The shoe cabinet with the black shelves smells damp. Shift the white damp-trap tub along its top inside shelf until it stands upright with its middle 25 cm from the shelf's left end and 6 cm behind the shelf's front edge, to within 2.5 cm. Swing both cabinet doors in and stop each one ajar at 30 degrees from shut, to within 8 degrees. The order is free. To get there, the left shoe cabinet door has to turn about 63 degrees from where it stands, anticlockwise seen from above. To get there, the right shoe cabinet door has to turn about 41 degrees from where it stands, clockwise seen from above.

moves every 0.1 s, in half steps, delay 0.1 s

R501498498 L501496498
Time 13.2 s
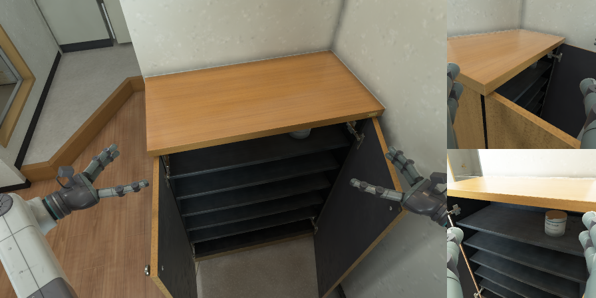C549 R587641357441508580580499559126t500425646i512574647m488574647e624622215 L433632356574507567567495426126t500575645i512426647m488426647e455622246

R496500503496498498500t500505500i500495500m500495500 L500504496499500502500
R490504511492494494500 L496514491495498506500
R482510522486490488500 L490526488492496511500
R474514532480488483500t500501500i500501500m500501500 L486534484491496513500
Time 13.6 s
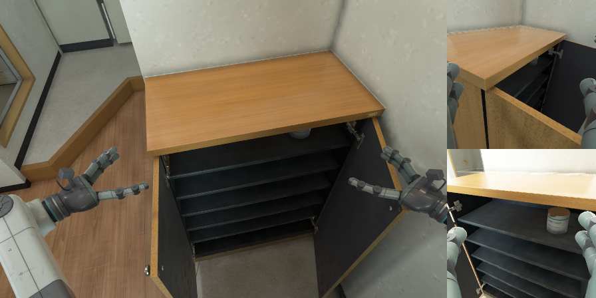C549 R586642359439513578579499562122t500430646i512569647m488569647e625622217 L432635355573511568568495427126t500575645i512426647m488426647e455623245

R468518540476488481500t500506502i500495501m500495501 L485542481488496514500
R463522544475488478500t500501500i500498500m500498500 L484548478485494517500
R459528553474488477500t500504501i500496501m500496501 L483554476483494520500
R456532558474490475500t500510502i500492502m500492502 L483554476483494520500
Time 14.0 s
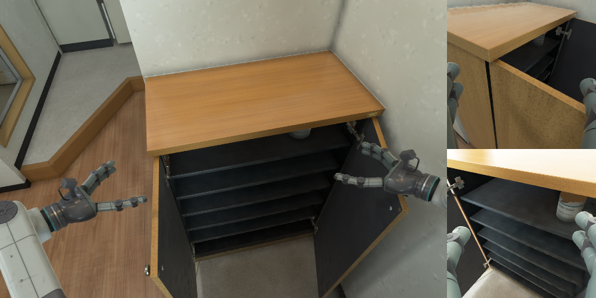C549 R578648368435535568572499569116t500433647i512566647m488566647e625626230 L429645352568526568571496430126t500575645i512426647m488426647e454623241

R453536564476494476500t500501500i500499500m500499500 L483552476484494519500
R450540571478498477500t500504501i500496501m500496501 L486554475484494519500
R448544574481502481500t500493498i500505498m500505498 L487556473484494519500
R450546573485508485500t500495498 L488554476482494518500
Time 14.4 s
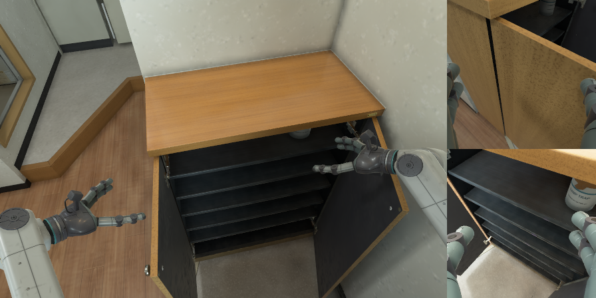C549 R568657382440556558569500572109t500437648i512563648m488563648e618629251 L425658347561543567575498433126t500575645i512426647m488426647e453624236

R453546573489514490500 L490552477482496518500
R457548574494520495500 L491550475482496518500
R463548571498524499500 L491546477485496515500
R468546565504528502500 L495540479486496513500
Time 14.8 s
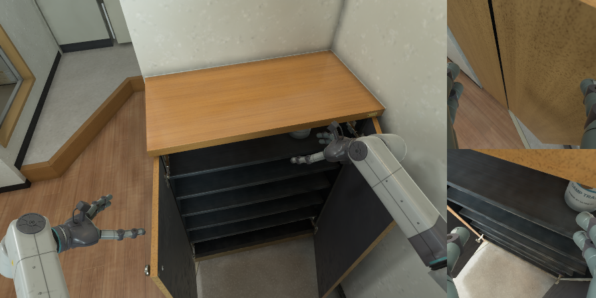C549 R558668399450563559577501564118t500432646i512567647m488567647e605628268 L422670342552558562577499436126t500575645i512426647m488426647e453625232

R476536551507526504500 L497530485490496511500
R483526532507520504500 L499522488491498509500
R493514517505512503500 L500512491
L501504494
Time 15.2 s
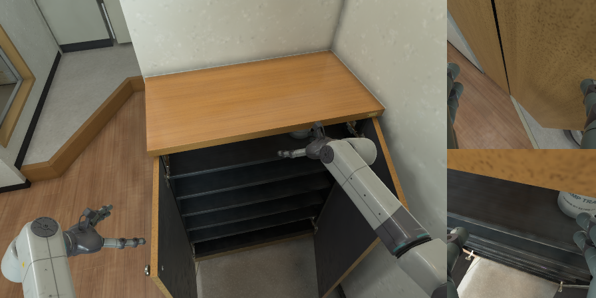C549 R553675409459560568586500552118t500432645i512567647m488567647e593625275 L421677339547566559578500438126t500575645i512426647m488426647e453625230

hold
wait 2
L503496499
hold
R504496497 L505492498
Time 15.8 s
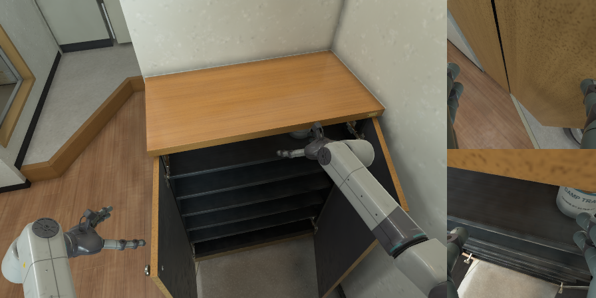C549 R553676409459560569586500551118t500432645i512567647m488567647e592624276 L421677339547566559578500438126t500575645i512426647m488426647e453625230

R504494497
hold
hold
R503498499
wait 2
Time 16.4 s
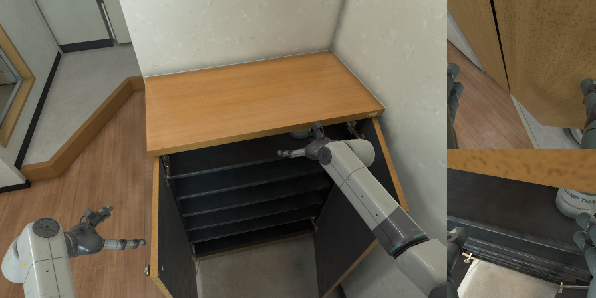C549 R554675409459560569586500551118t500432645i512567647m488567647e592624275 L421677339547566559578500438126t500575645i512426647m488426647e453625229

hold
Re498510499 Le505512503
R503496499e496518498 Le504520500
Re496524498 L503496499e501524498
Re497524496 Le497524496
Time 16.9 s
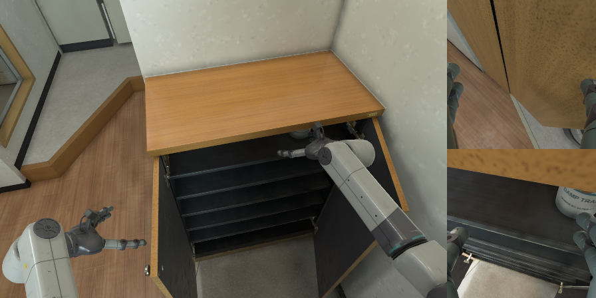C549 R554675409459560569586500550118t500432645i512567647m488567647e592626275 L421677339547566559578500438126t500575645i512426647m488426647e454627230

R501494498e497526496 Le499526497
Re497530496 Le499530497
R501494498e496534498 Le497534496
Re498538499 Le495536497
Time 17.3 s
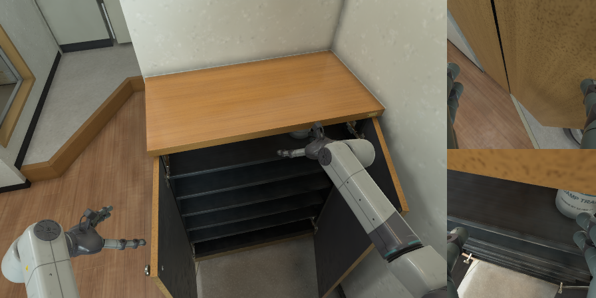C549 R554675409459560569586500551118t500432645i512567647m488567647e591632274 L421677339547566559578500438126t500575645i512426647m488426647e454633229

R503494499e498542499 Le496540498
Re497544501 L503492499e498544499
Re495546502 Le496544500
Re495544502 Le495542502
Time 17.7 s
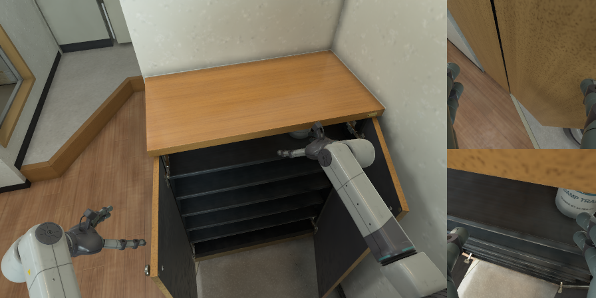C549 R554675409459560569586500550118t500432645i512567647m488567647e591641274 L421677339547566559578500438126t500575645i512426647m488426647e453641228

Re495544504 Le495542502
Re495544504 Le494542503
Re495544506 Le494542503
Re496544507 Le493542505
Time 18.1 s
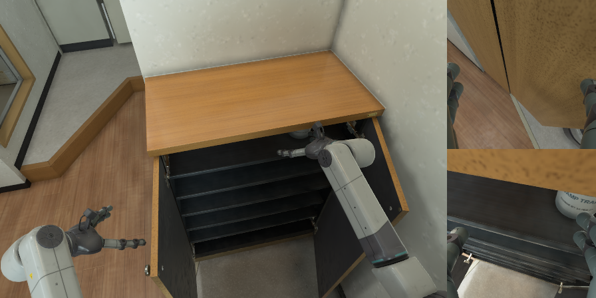C549 R554675409459560569586500550118t500432645i512567647m488567647e590650274 L421677339547566559578500438126t500575645i512426647m488426647e452650228

Re495544509 Le491542504
Re495544509 Le490542506
Re494544511 L501498498e492542507
Re494544511 Le491542509
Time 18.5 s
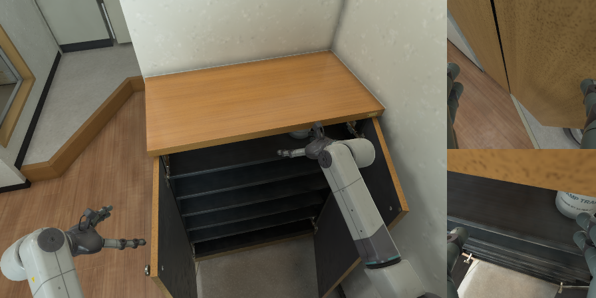C549 R554675409459560569586500550118t500432645i512567647m488567647e589659276 L421676339547566559578500438126t500575645i512426647m488426647e450659229

Re494542512 L503496499500500500500e491540509
Re495542513 Le491540509
R501498498e494542515 Le490540511
Re495534513 Le491532509
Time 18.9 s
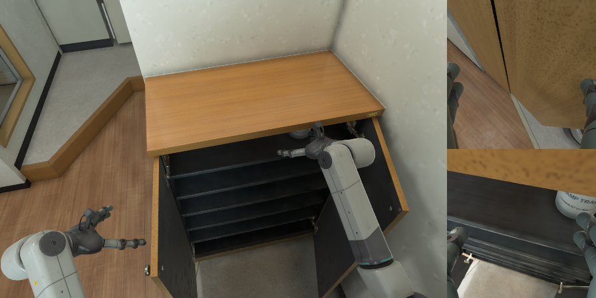C549 R554675409459560569586500550118t500432645i512567647m488567647e587669278 L421677339546566559578500438126t500575645i512426647m488426647e448668231

Re494526511 Le492526507
Re495520509 L503498499e495520506
R504500497 Le496516507
R503500499
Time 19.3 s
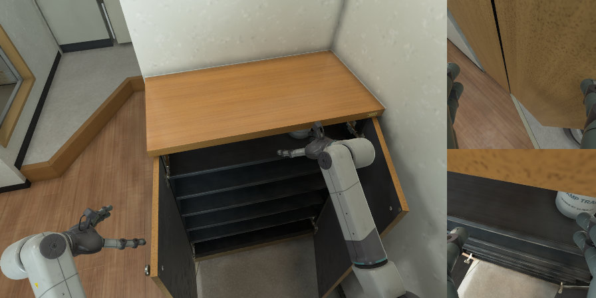C549 R554675409459559569586500550118t500432645i512567647m488567647e586675280 L421677339546566559578500438126t500575645i512426647m488426647e447674232

R503502499e500508504 Le498508504
hold
hold
hold
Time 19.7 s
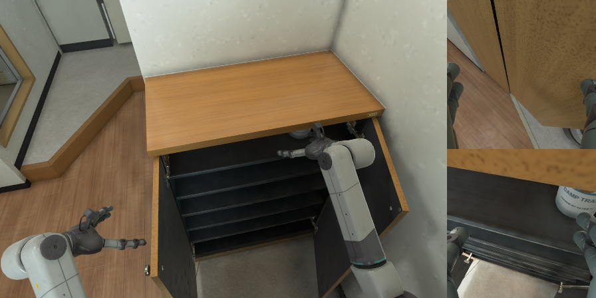C549 R554675409459560569586500551118t500432645i512567647m488567647e586677281 L421677339547566559578500438126t500575645i512426647m488426647e446676233

hold
hold
hold
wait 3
Re509502505
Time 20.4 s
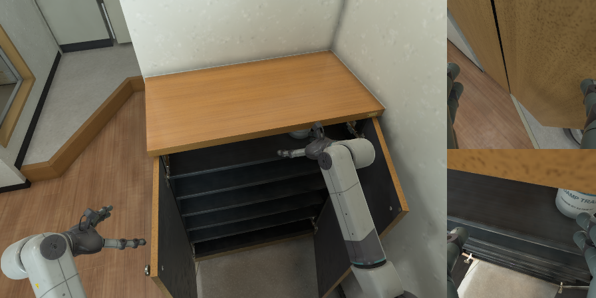C549 R554675409459559569586500551118t500432645i512567647m488567647e586677281 L421677339547566559578500438126t500575645i512426647m488426647e446676233

Re532506508
R503498499e552506513
Re562504514
Re561502516
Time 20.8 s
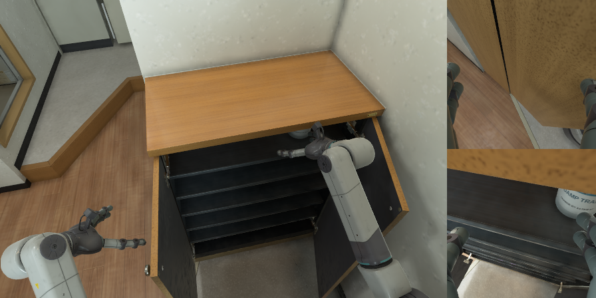C549 R554675409460560569586500550118t500432645i512567647m488567647e592678282 L421677339547566559578500438126t500575645i512426647m488426647e446676233

R504498497502500501500e560502515
R514502503507504504500e541504499
R529508509511510508500e519506481
R544516516520516510500
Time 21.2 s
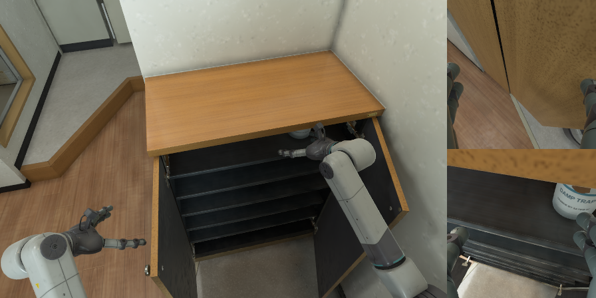C549 R556676410460557572587500548118t500432645i512567647m488567647e604678284 L421677339547566559578500438126t500575645i512426647m488426647e446676233

R550522521525518513500 L502498496
R551526527529520513500
R552526530530522511500
R544524528528522510500
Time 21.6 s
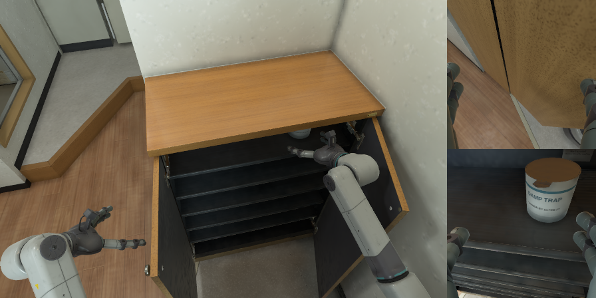C549 R566680416467539586593500536118t500432645i512567647m488567647e604680276 L421677338547566559578500438126t500575645i512426647m488426647e446676233

R534522527527520509500
R521518525521516507500
R509512518516512504500e463496501
R503504508
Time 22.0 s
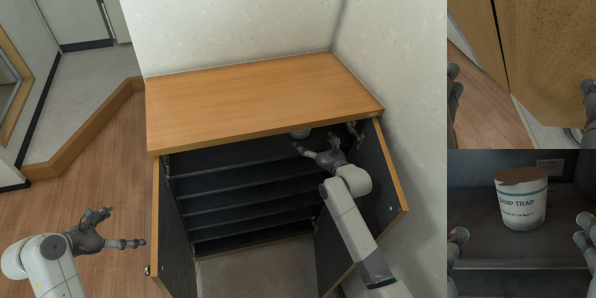C549 R572684422476523595597500524118t500432645i512567647m488567647e595681272 L421677339547566559578500438126t500575645i512426647m488426647e446676233

hold
R504498500
hold
R502498501
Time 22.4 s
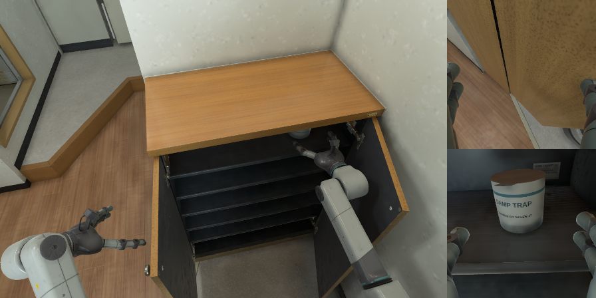C549 R572685422478520595597500522118t500432645i512567647m488567647e593680272 L421677339547566559578500438126t500575645i512426647m488426647e446676233

R499498515502498501500
R497498532504496502500t500504500i500497500m500497500
R493500548504494502500t500506500i500495500m500495500
R490504558504494500500i500495500m500495500
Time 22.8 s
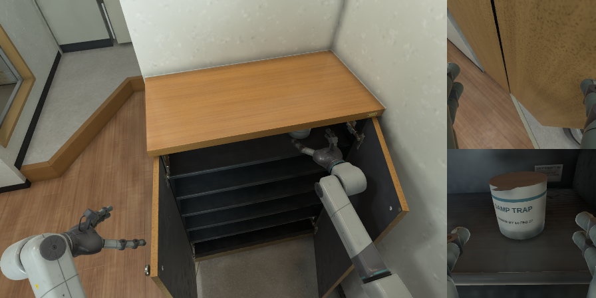C549 R571685427476519595597500524115t500434646i512566647m488566647e594680276 L421677339547566559578500438126t500575645i512426647m488426647e446676233

R486502565504494500500i500495500m500495500
R485502564504496502500t500501500i500495500m500495500
R487500556504496502500t500501500i500495500m500495500
R489500546t500502500i500495500m500495500
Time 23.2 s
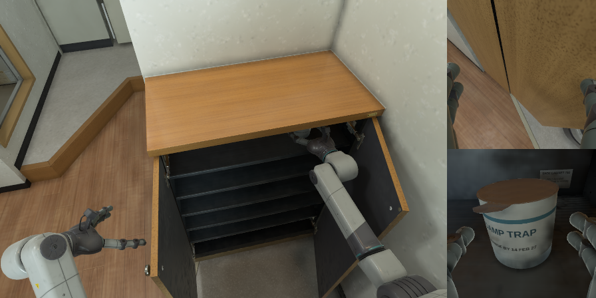C549 R568686441473516595596500528104t500438646i512559647m488559647e595676289 L421677339547566559578500438126t500575645i512426647m488426647e446676233

R493500535t500503500i500495500m500495500
R494498524t500504500i500495500m500495500
R498498512t500504500i500495500m500495500
Rt500504500i500495500m500495500
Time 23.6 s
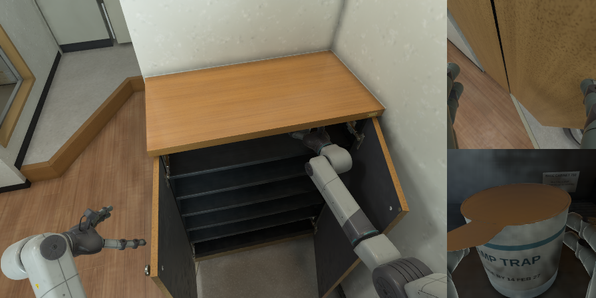C549 R566687448472515595596500529095t500442646i512554647m488554647e594672298 L421677339547566559578500438126t500575645i512426647m488426647e446676233

Rt500504500i500495500m500495500
Rt500504500i500495500m500495500
Rt500504500i500495500m500495500
Rt500504500i500495500m500495500
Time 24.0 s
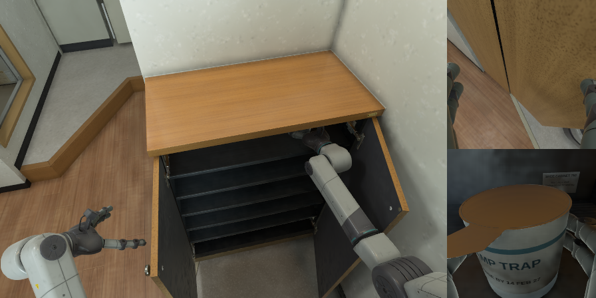C549 R566686448472515595596500529085t500446646i512548647m488549647e594671298 L421677339547566559578500438126t500575645i512426647m488426647e446676233

Rt500499500i500495500m500499500
Rt500503500i500498500m500497500
Rt500511500i500493500m500492500
Rt500519500i500489500m500487500
Rt500519499i500487499m500486499
R501496498t500520499i500485499m500484499
R501488498t500519499
R501480498i500484499m500483499
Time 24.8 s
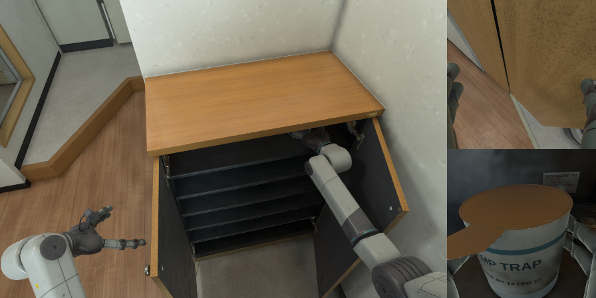C549 R566686448472515595596500529080t500449645i512546647m488547646e594671298 L421677339547566559578500438126t500575645i512426647m488426647e446676233

R503482499
hold
R504494497
hold
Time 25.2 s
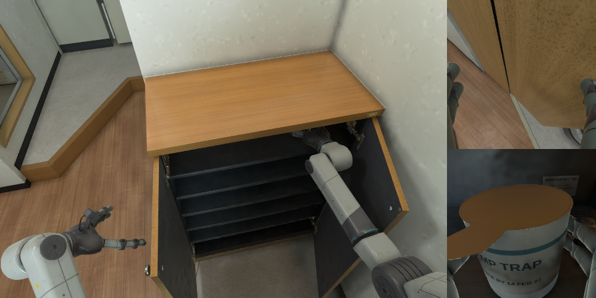C549 R566684448472515595596500529080t500449645i512546647m488547647e594671298 L421677339547566559578500438126t500575645i512426647m488426647e446676233

R501496498
R499496497
R487496491500496500500
R471496483500494500500
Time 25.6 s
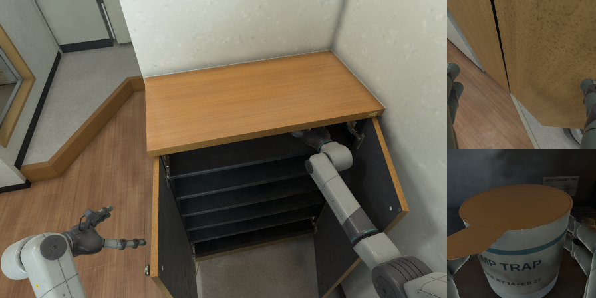C549 R566684448472515595596500529080t500449645i512546647m488547647e594671298 L421677339547566559578500438126t500575645i512426647m488426647e446676233

R451496477500490500500
R436494471500488500500
R426496468500486500500
R416496465502484501500
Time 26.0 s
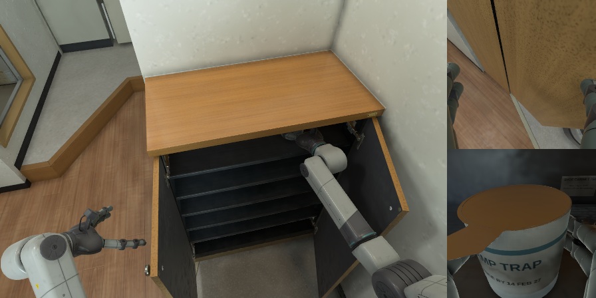C549 R556684444466515593594500535080t500449645i512546647m488547647e593672296 L421677339547566559578500438126t500575645i512426647m488426647e446676233

R415498465502484501500e499500497
R414498462500482500500e498500499
R416498463500482500500e493498501
R413496464500484500500e489498503
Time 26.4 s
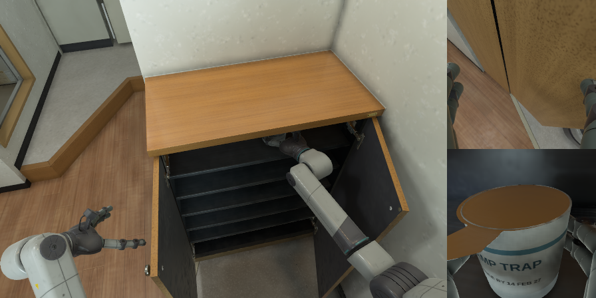C549 R537684437455515588589500545080t500449645i512546647m488547647e592673294 L421677339547566559578500438126t500575645i512426647m488426647e446676233

R411496463500484500500e488496505
R415496465500484500500
R416494465499484502500
R419496465499484502500
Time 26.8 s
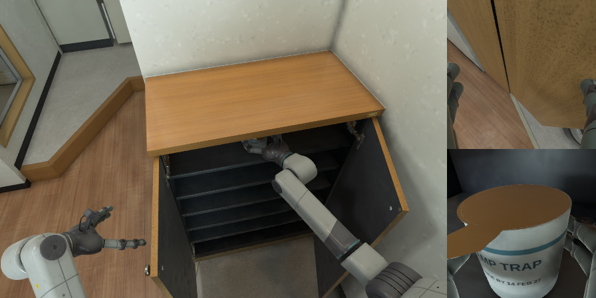C549 R518684429445515582583500555080t500449645i512546647m488547647e589673294 L421677339547566559578500438126t500575645i512426647m488426647e446676233

R434500470500486500500
R447502477500488500500
R465506484502492501500
R482510491t500514500i500488500m500488500
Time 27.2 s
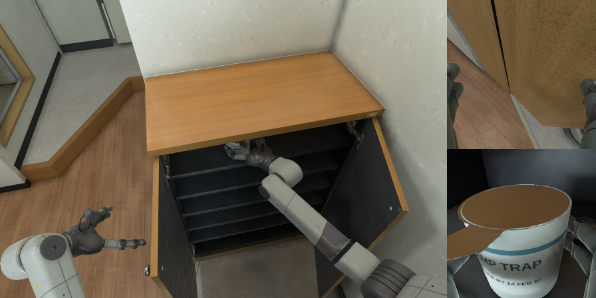C549 R503685423437515577577500563080t500449645i512546647m488547647e586671295 L421677339547566559578500438126t500575645i512426647m488426647e446676233

R494512495500498500500t500505500i500496500m500496500
R499502497t500499500i500501500m500501500
Rt500499500i500501500m500501500
Rt500498500i500502500m500502500
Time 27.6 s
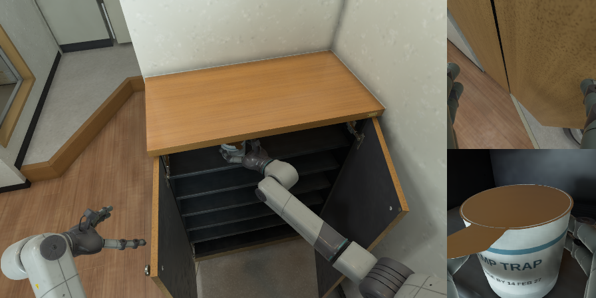C549 R500687422436514575576500565082t500448645i512547647m488548647e585671296 L421677339547566559578500438126t500575645i512426647m488426647e446676233

Rt500498500i500502500m500502500
Rt500495500i500507500m500506500
Rt500493500i500509500m500508500
Rt500496500
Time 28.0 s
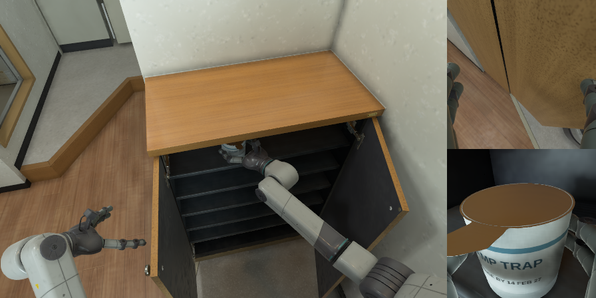C549 R500687422436515575576500565091t500444645i512552647m488552647e585671296 L421677339547566559578500438126t500575645i512426647m488426647e446676233

hold
hold
R520496479
R538494457t500497500i500503500m500503500
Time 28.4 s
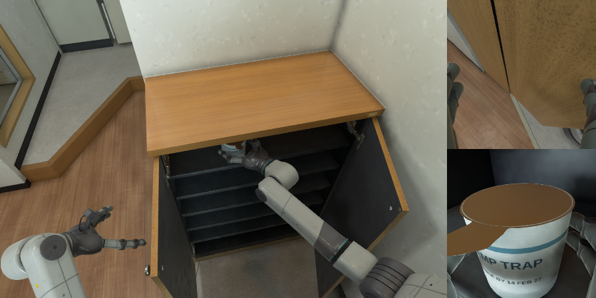C549 R500687422436515575576500565099t500442645i512557647m488557647e585671296 L421677339547566559578500438126t500575645i512426647m488426647e446676233

R557492435496500498500
R566484426496500495500
R575476426490502493500e570528439
R580464433486506488500e560520446
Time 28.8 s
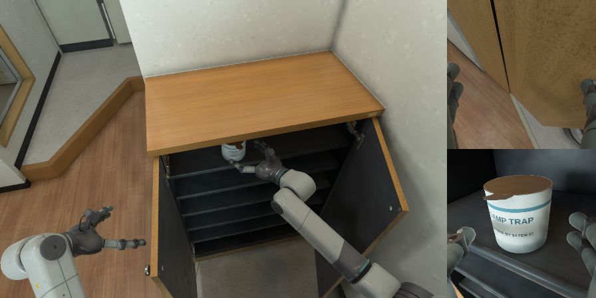C549 R512685408437519575576500565104t500439645i512560647m488560647e596678284 L421677338547566559578500438126t500575645i512426647m488426647e446676233

R583450449481514485500e538512457
R586442464477520484500
R587438476475524483500
R590434479474526484500
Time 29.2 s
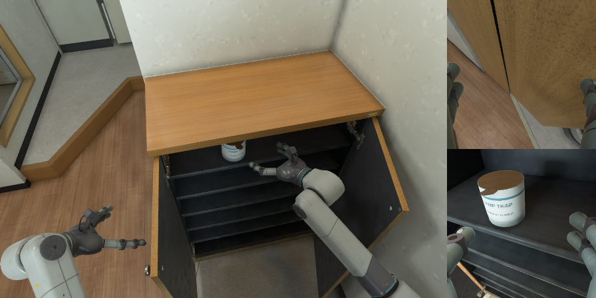C549 R530676398448536577583500556104t500439645i512560647m488560647e605681274 L421677339547566559578500438126t500575645i512426647m488426647e446676233

R590434479477528488500
R591436477479530489500e489498512
R591438473480530490500
R595438469483530493500
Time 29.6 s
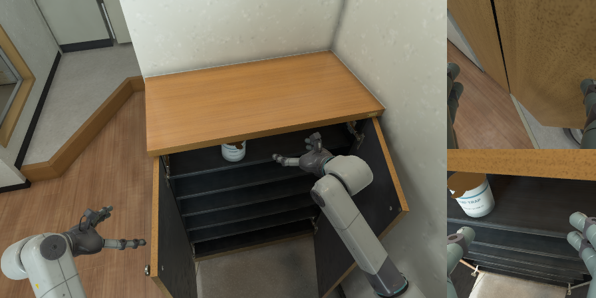C549 R549664393467553579592500538104t500439645i512560647m488560647e604681273 L421677339547566559578500438126t500575645i512426647m488426647e446676233

R595444464487530495500
R595446461488532496500e494498508
R594448459490532497500e495498509
R596450460492532498500e496498512
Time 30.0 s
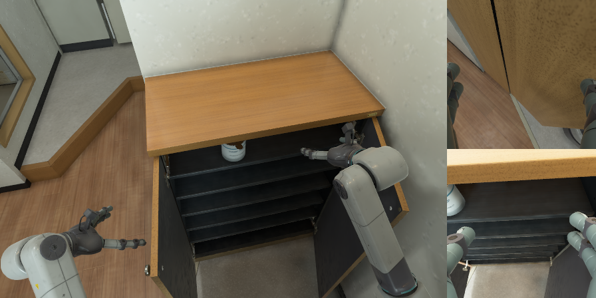C549 R569652386486560578598500518104t500439645i512560647m488560647e602681274 L421677339547566559578500438126t500575645i512426647m488426647e446676233

R597454461491532500500e495498513
R596458462493530501500e498496517
R598472468493530501500e505498512
R600492473493528501500
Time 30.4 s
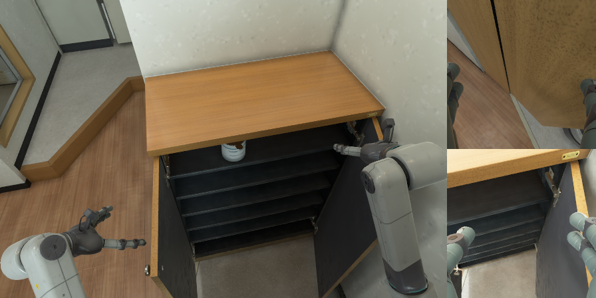C549 R589644377503564576600501496104t500439645i512560647m488560647e602680276 L421677339547566559578500438126t500575645i512426647m488426647e446676233

R575530482491520500500
R548562491491512500500
R520564497494506499500
R508548497e510506463
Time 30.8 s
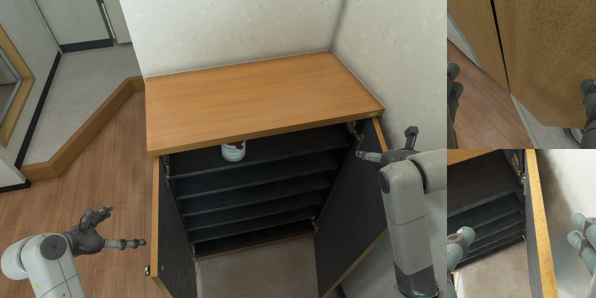C549 R603652374512569572599500484104t500439645i512560647m488560647e604682271 L421677339547566559578500438126t500575645i512426647m488426647e446676233

R504524497e510502480
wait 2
R501498498
hold
R501498498499500502500
R496498498 L512496499500498500500
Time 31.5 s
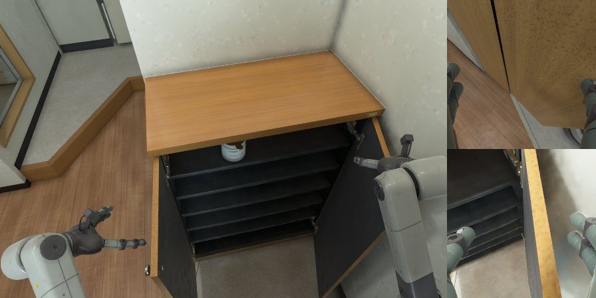C549 R603657374513569571599500483104t500439645i512560647m488560647e606682266 L421677339547566559578500438126t500575645i512426647m488426647e446676233

R487496500500498500500 L532494499
R475496500 L554494501500496500500
R468498501500498500500 L567496501499494502500
R459500501500496500500 L581498504499490502500
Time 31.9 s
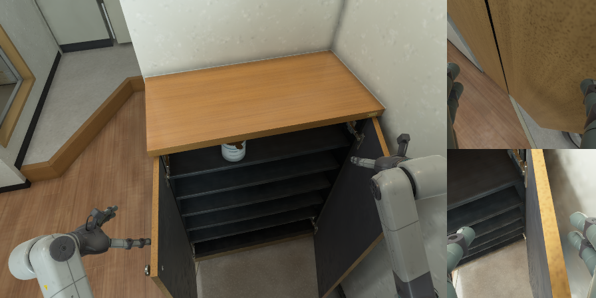C549 R600656374512569571599500484104t500439645i512560647m488560647e605682266 L427676339546566559579500439126t500575645i512426647m488426647e449677231

R453500503500494500500e488498510 L592498505499488502500
R445500505499492502500e488498514 L596498510499484502500
R443498509499492502500i500496500m500497500 L596496514497482501500
R447498511499490502500m500498500 L594496524497482501500
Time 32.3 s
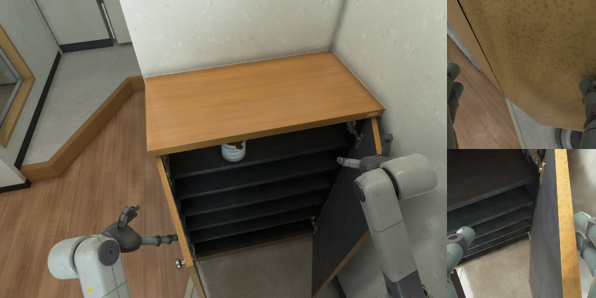C549 R590657375509570571599500487106t500439645i512563646m488561646e602682268 L445677340539568562585500447126t500574646i512426647m488426647e460680227

R449498512500490500500m500499500 L592498532497480501500
R455496513500490500500i500496501 L583498541499480502500e556506522
R460498515500492500500 L575496546499482502500
R465498516499494502500i500499500 L567496549499482502500
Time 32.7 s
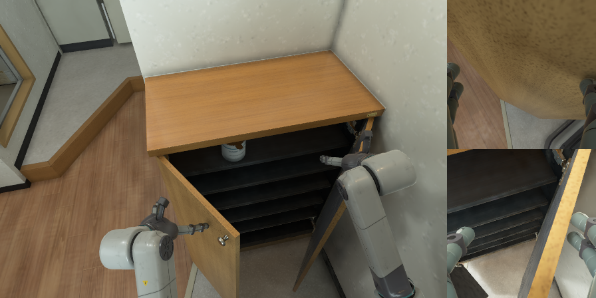C549 R579657378504570571600500494104t500438645i512560646m488560646e598681272 L463677347530569566591500459126t500575646i512426647m488426647e472682228

R469498516499494502500 L556498547497484501500
R473496513500494500500 L546496546498486499500
R476496512500494500500i500500501 L536496544500488500500
R478496511500494500500i500500501e497496519 L529498540500490500500
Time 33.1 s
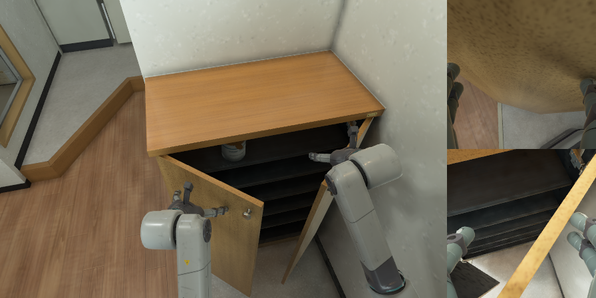C549 R572657382501571571600500498104t500438645i512560646m488560646e595680275 L475677357522570568595500470126t500575646i512426647m488426647e480682236

R484498510e501496516 L522498532500492500500
R489498508500498500500 L518496525500492500500
R490498506500498500500 L513496518
R494496503500498500500 L508498511
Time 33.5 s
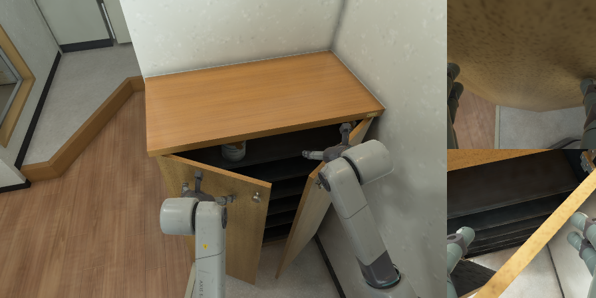C549 R568657384499571571600500501104t500438645i512560647m488560646e594679278 L480677365517571569597500476126t500575646i512426647m488426647e484682243

L503498504500498500500
hold
hold
hold
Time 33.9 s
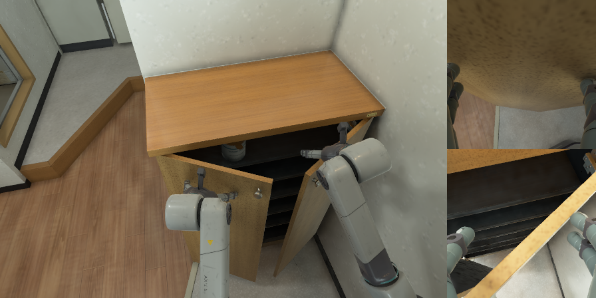C549 R567657385499571570600500502104t500438645i512560647m488560646e594679279 L481677367516571569597500478126t500575646i512426647m488426647e485681244

R499498497
R497498496 L499498497
R497498496 L497498496
hold
hold
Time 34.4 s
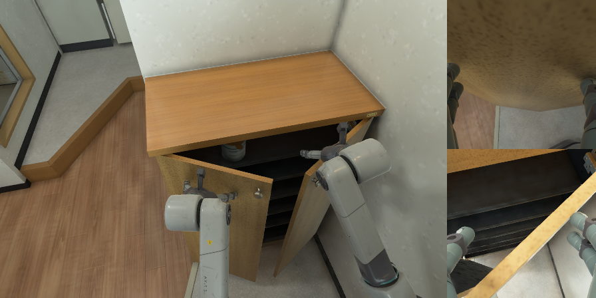C549 R567657385499571570600500502104t500438645i512560647m488560646e594679279 L481677366516571569597500478126t500575646i512426647m488426647e484682244

hold
R500486487502498501500t500495500i500506499m500506500 L491492486
R502474474t500493501i500511499m500512500 L481486472
R504470457504496500500t500488501i500514500m500510501 L469480459
R505472446507494499500i500509500m500509500 L462478451
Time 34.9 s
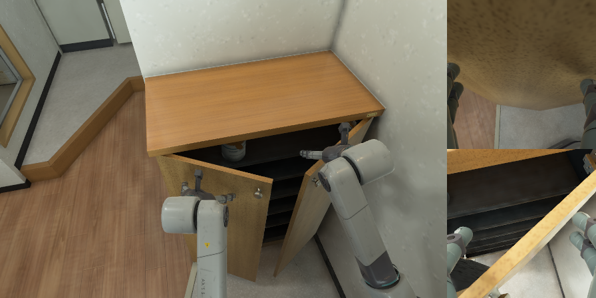C549 R567655383498570571600500503113t500434645i512565647m488565647e593679278 L479676364516571569598500478126t500575646i512426647m488426647e484682242

R506478440509494500500t500494499e523512460 L459480449
R505484442509494500500t500498499e525510457 L461480453
R506492449506496501500e522508457 L467482460
R505496460504496500500 L475484471
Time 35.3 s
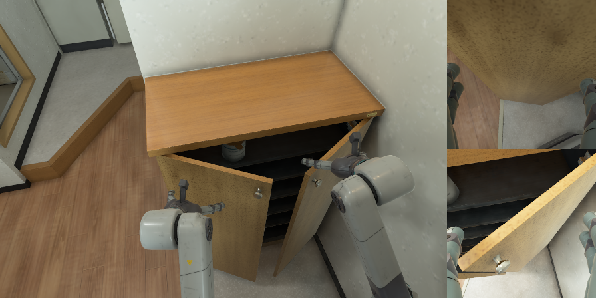C549 R568650371495566575600500507126t500426646i512574647m488574646e597681269 L470672354516571569597500478126t500575646i512426647m488426647e481683236

R503498477 L487492482
R500498491
hold
L500496500
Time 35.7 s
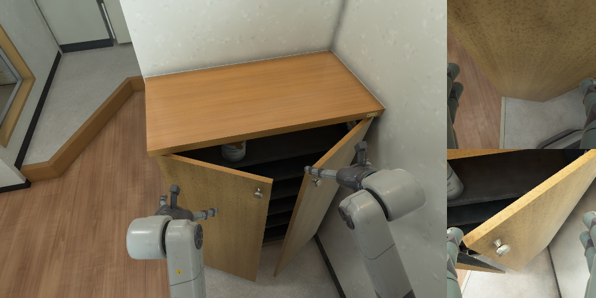C549 R568650366493564576600500509126t500425645i512574647m488574646e600682264 L467670350516571569597500478126t500575646i512426647m488426647e480683234

hold
hold
R504496497
hold
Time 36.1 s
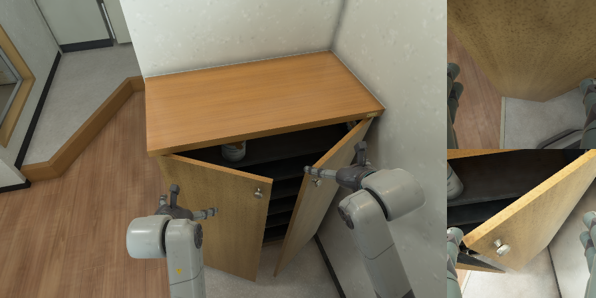C549 R568650366493565576600500509126t500425645i512574647m488574646e600682264 L467670350516571569597500478126t500575646i512426647m488426647e480683234

hold
hold
R505484491502500501500
R509470482504500502500
R510460476506500501500
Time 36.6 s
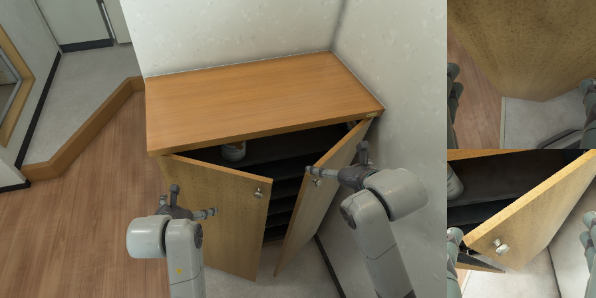C549 R569648365493564576600500509126t500425645i512574647m488574646e600682264 L467670350516571569597500478126t500575646i512426647m488426647e480683234

R511458474508500502500
R507466479e466498487
R505480487e436494471
R501490494502500501500e447494477
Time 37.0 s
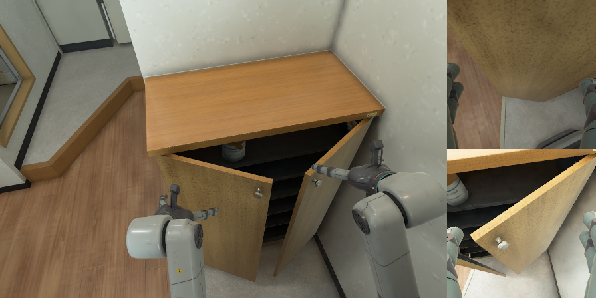C549 R570641360492561579600501509126t500425645i512574647m488574646e597682264 L467670350516571569597500478126t500575646i512426647m488426647e480683234

R502494496e482498491
hold
hold
hold
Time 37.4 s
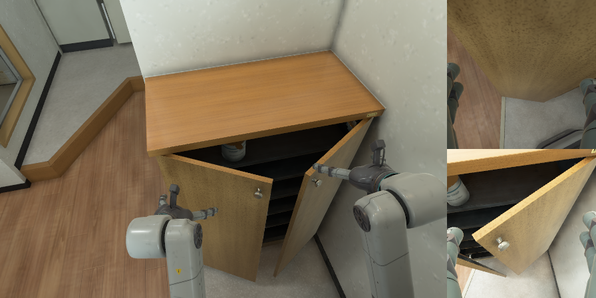C549 R571640360492560579600501509126t500425645i512574647m488574646e590681260 L467670350516571569597500478126t500575646i512426647m488426647e480683234

hold
hold
hold
hold
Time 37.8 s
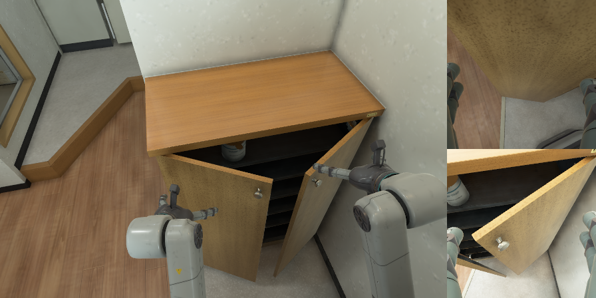C549 R571640360492560579600501509126t500425645i512574647m488574646e590681260 L467670350516571569597500478126t500575646i512426647m488426647e480683234

R501498498
hold
hold
hold
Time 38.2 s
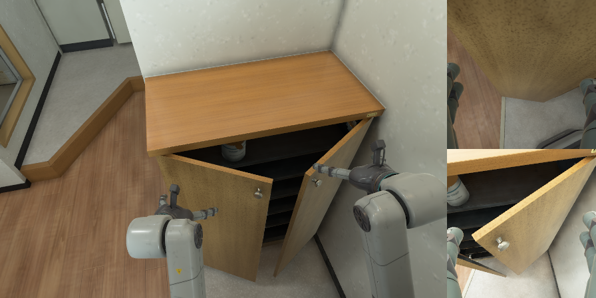C549 R571640360492560579600501509126t500425645i512574647m488574646e590681260 L467670350516571569597500478126t500575646i512426647m488426647e480683234

done
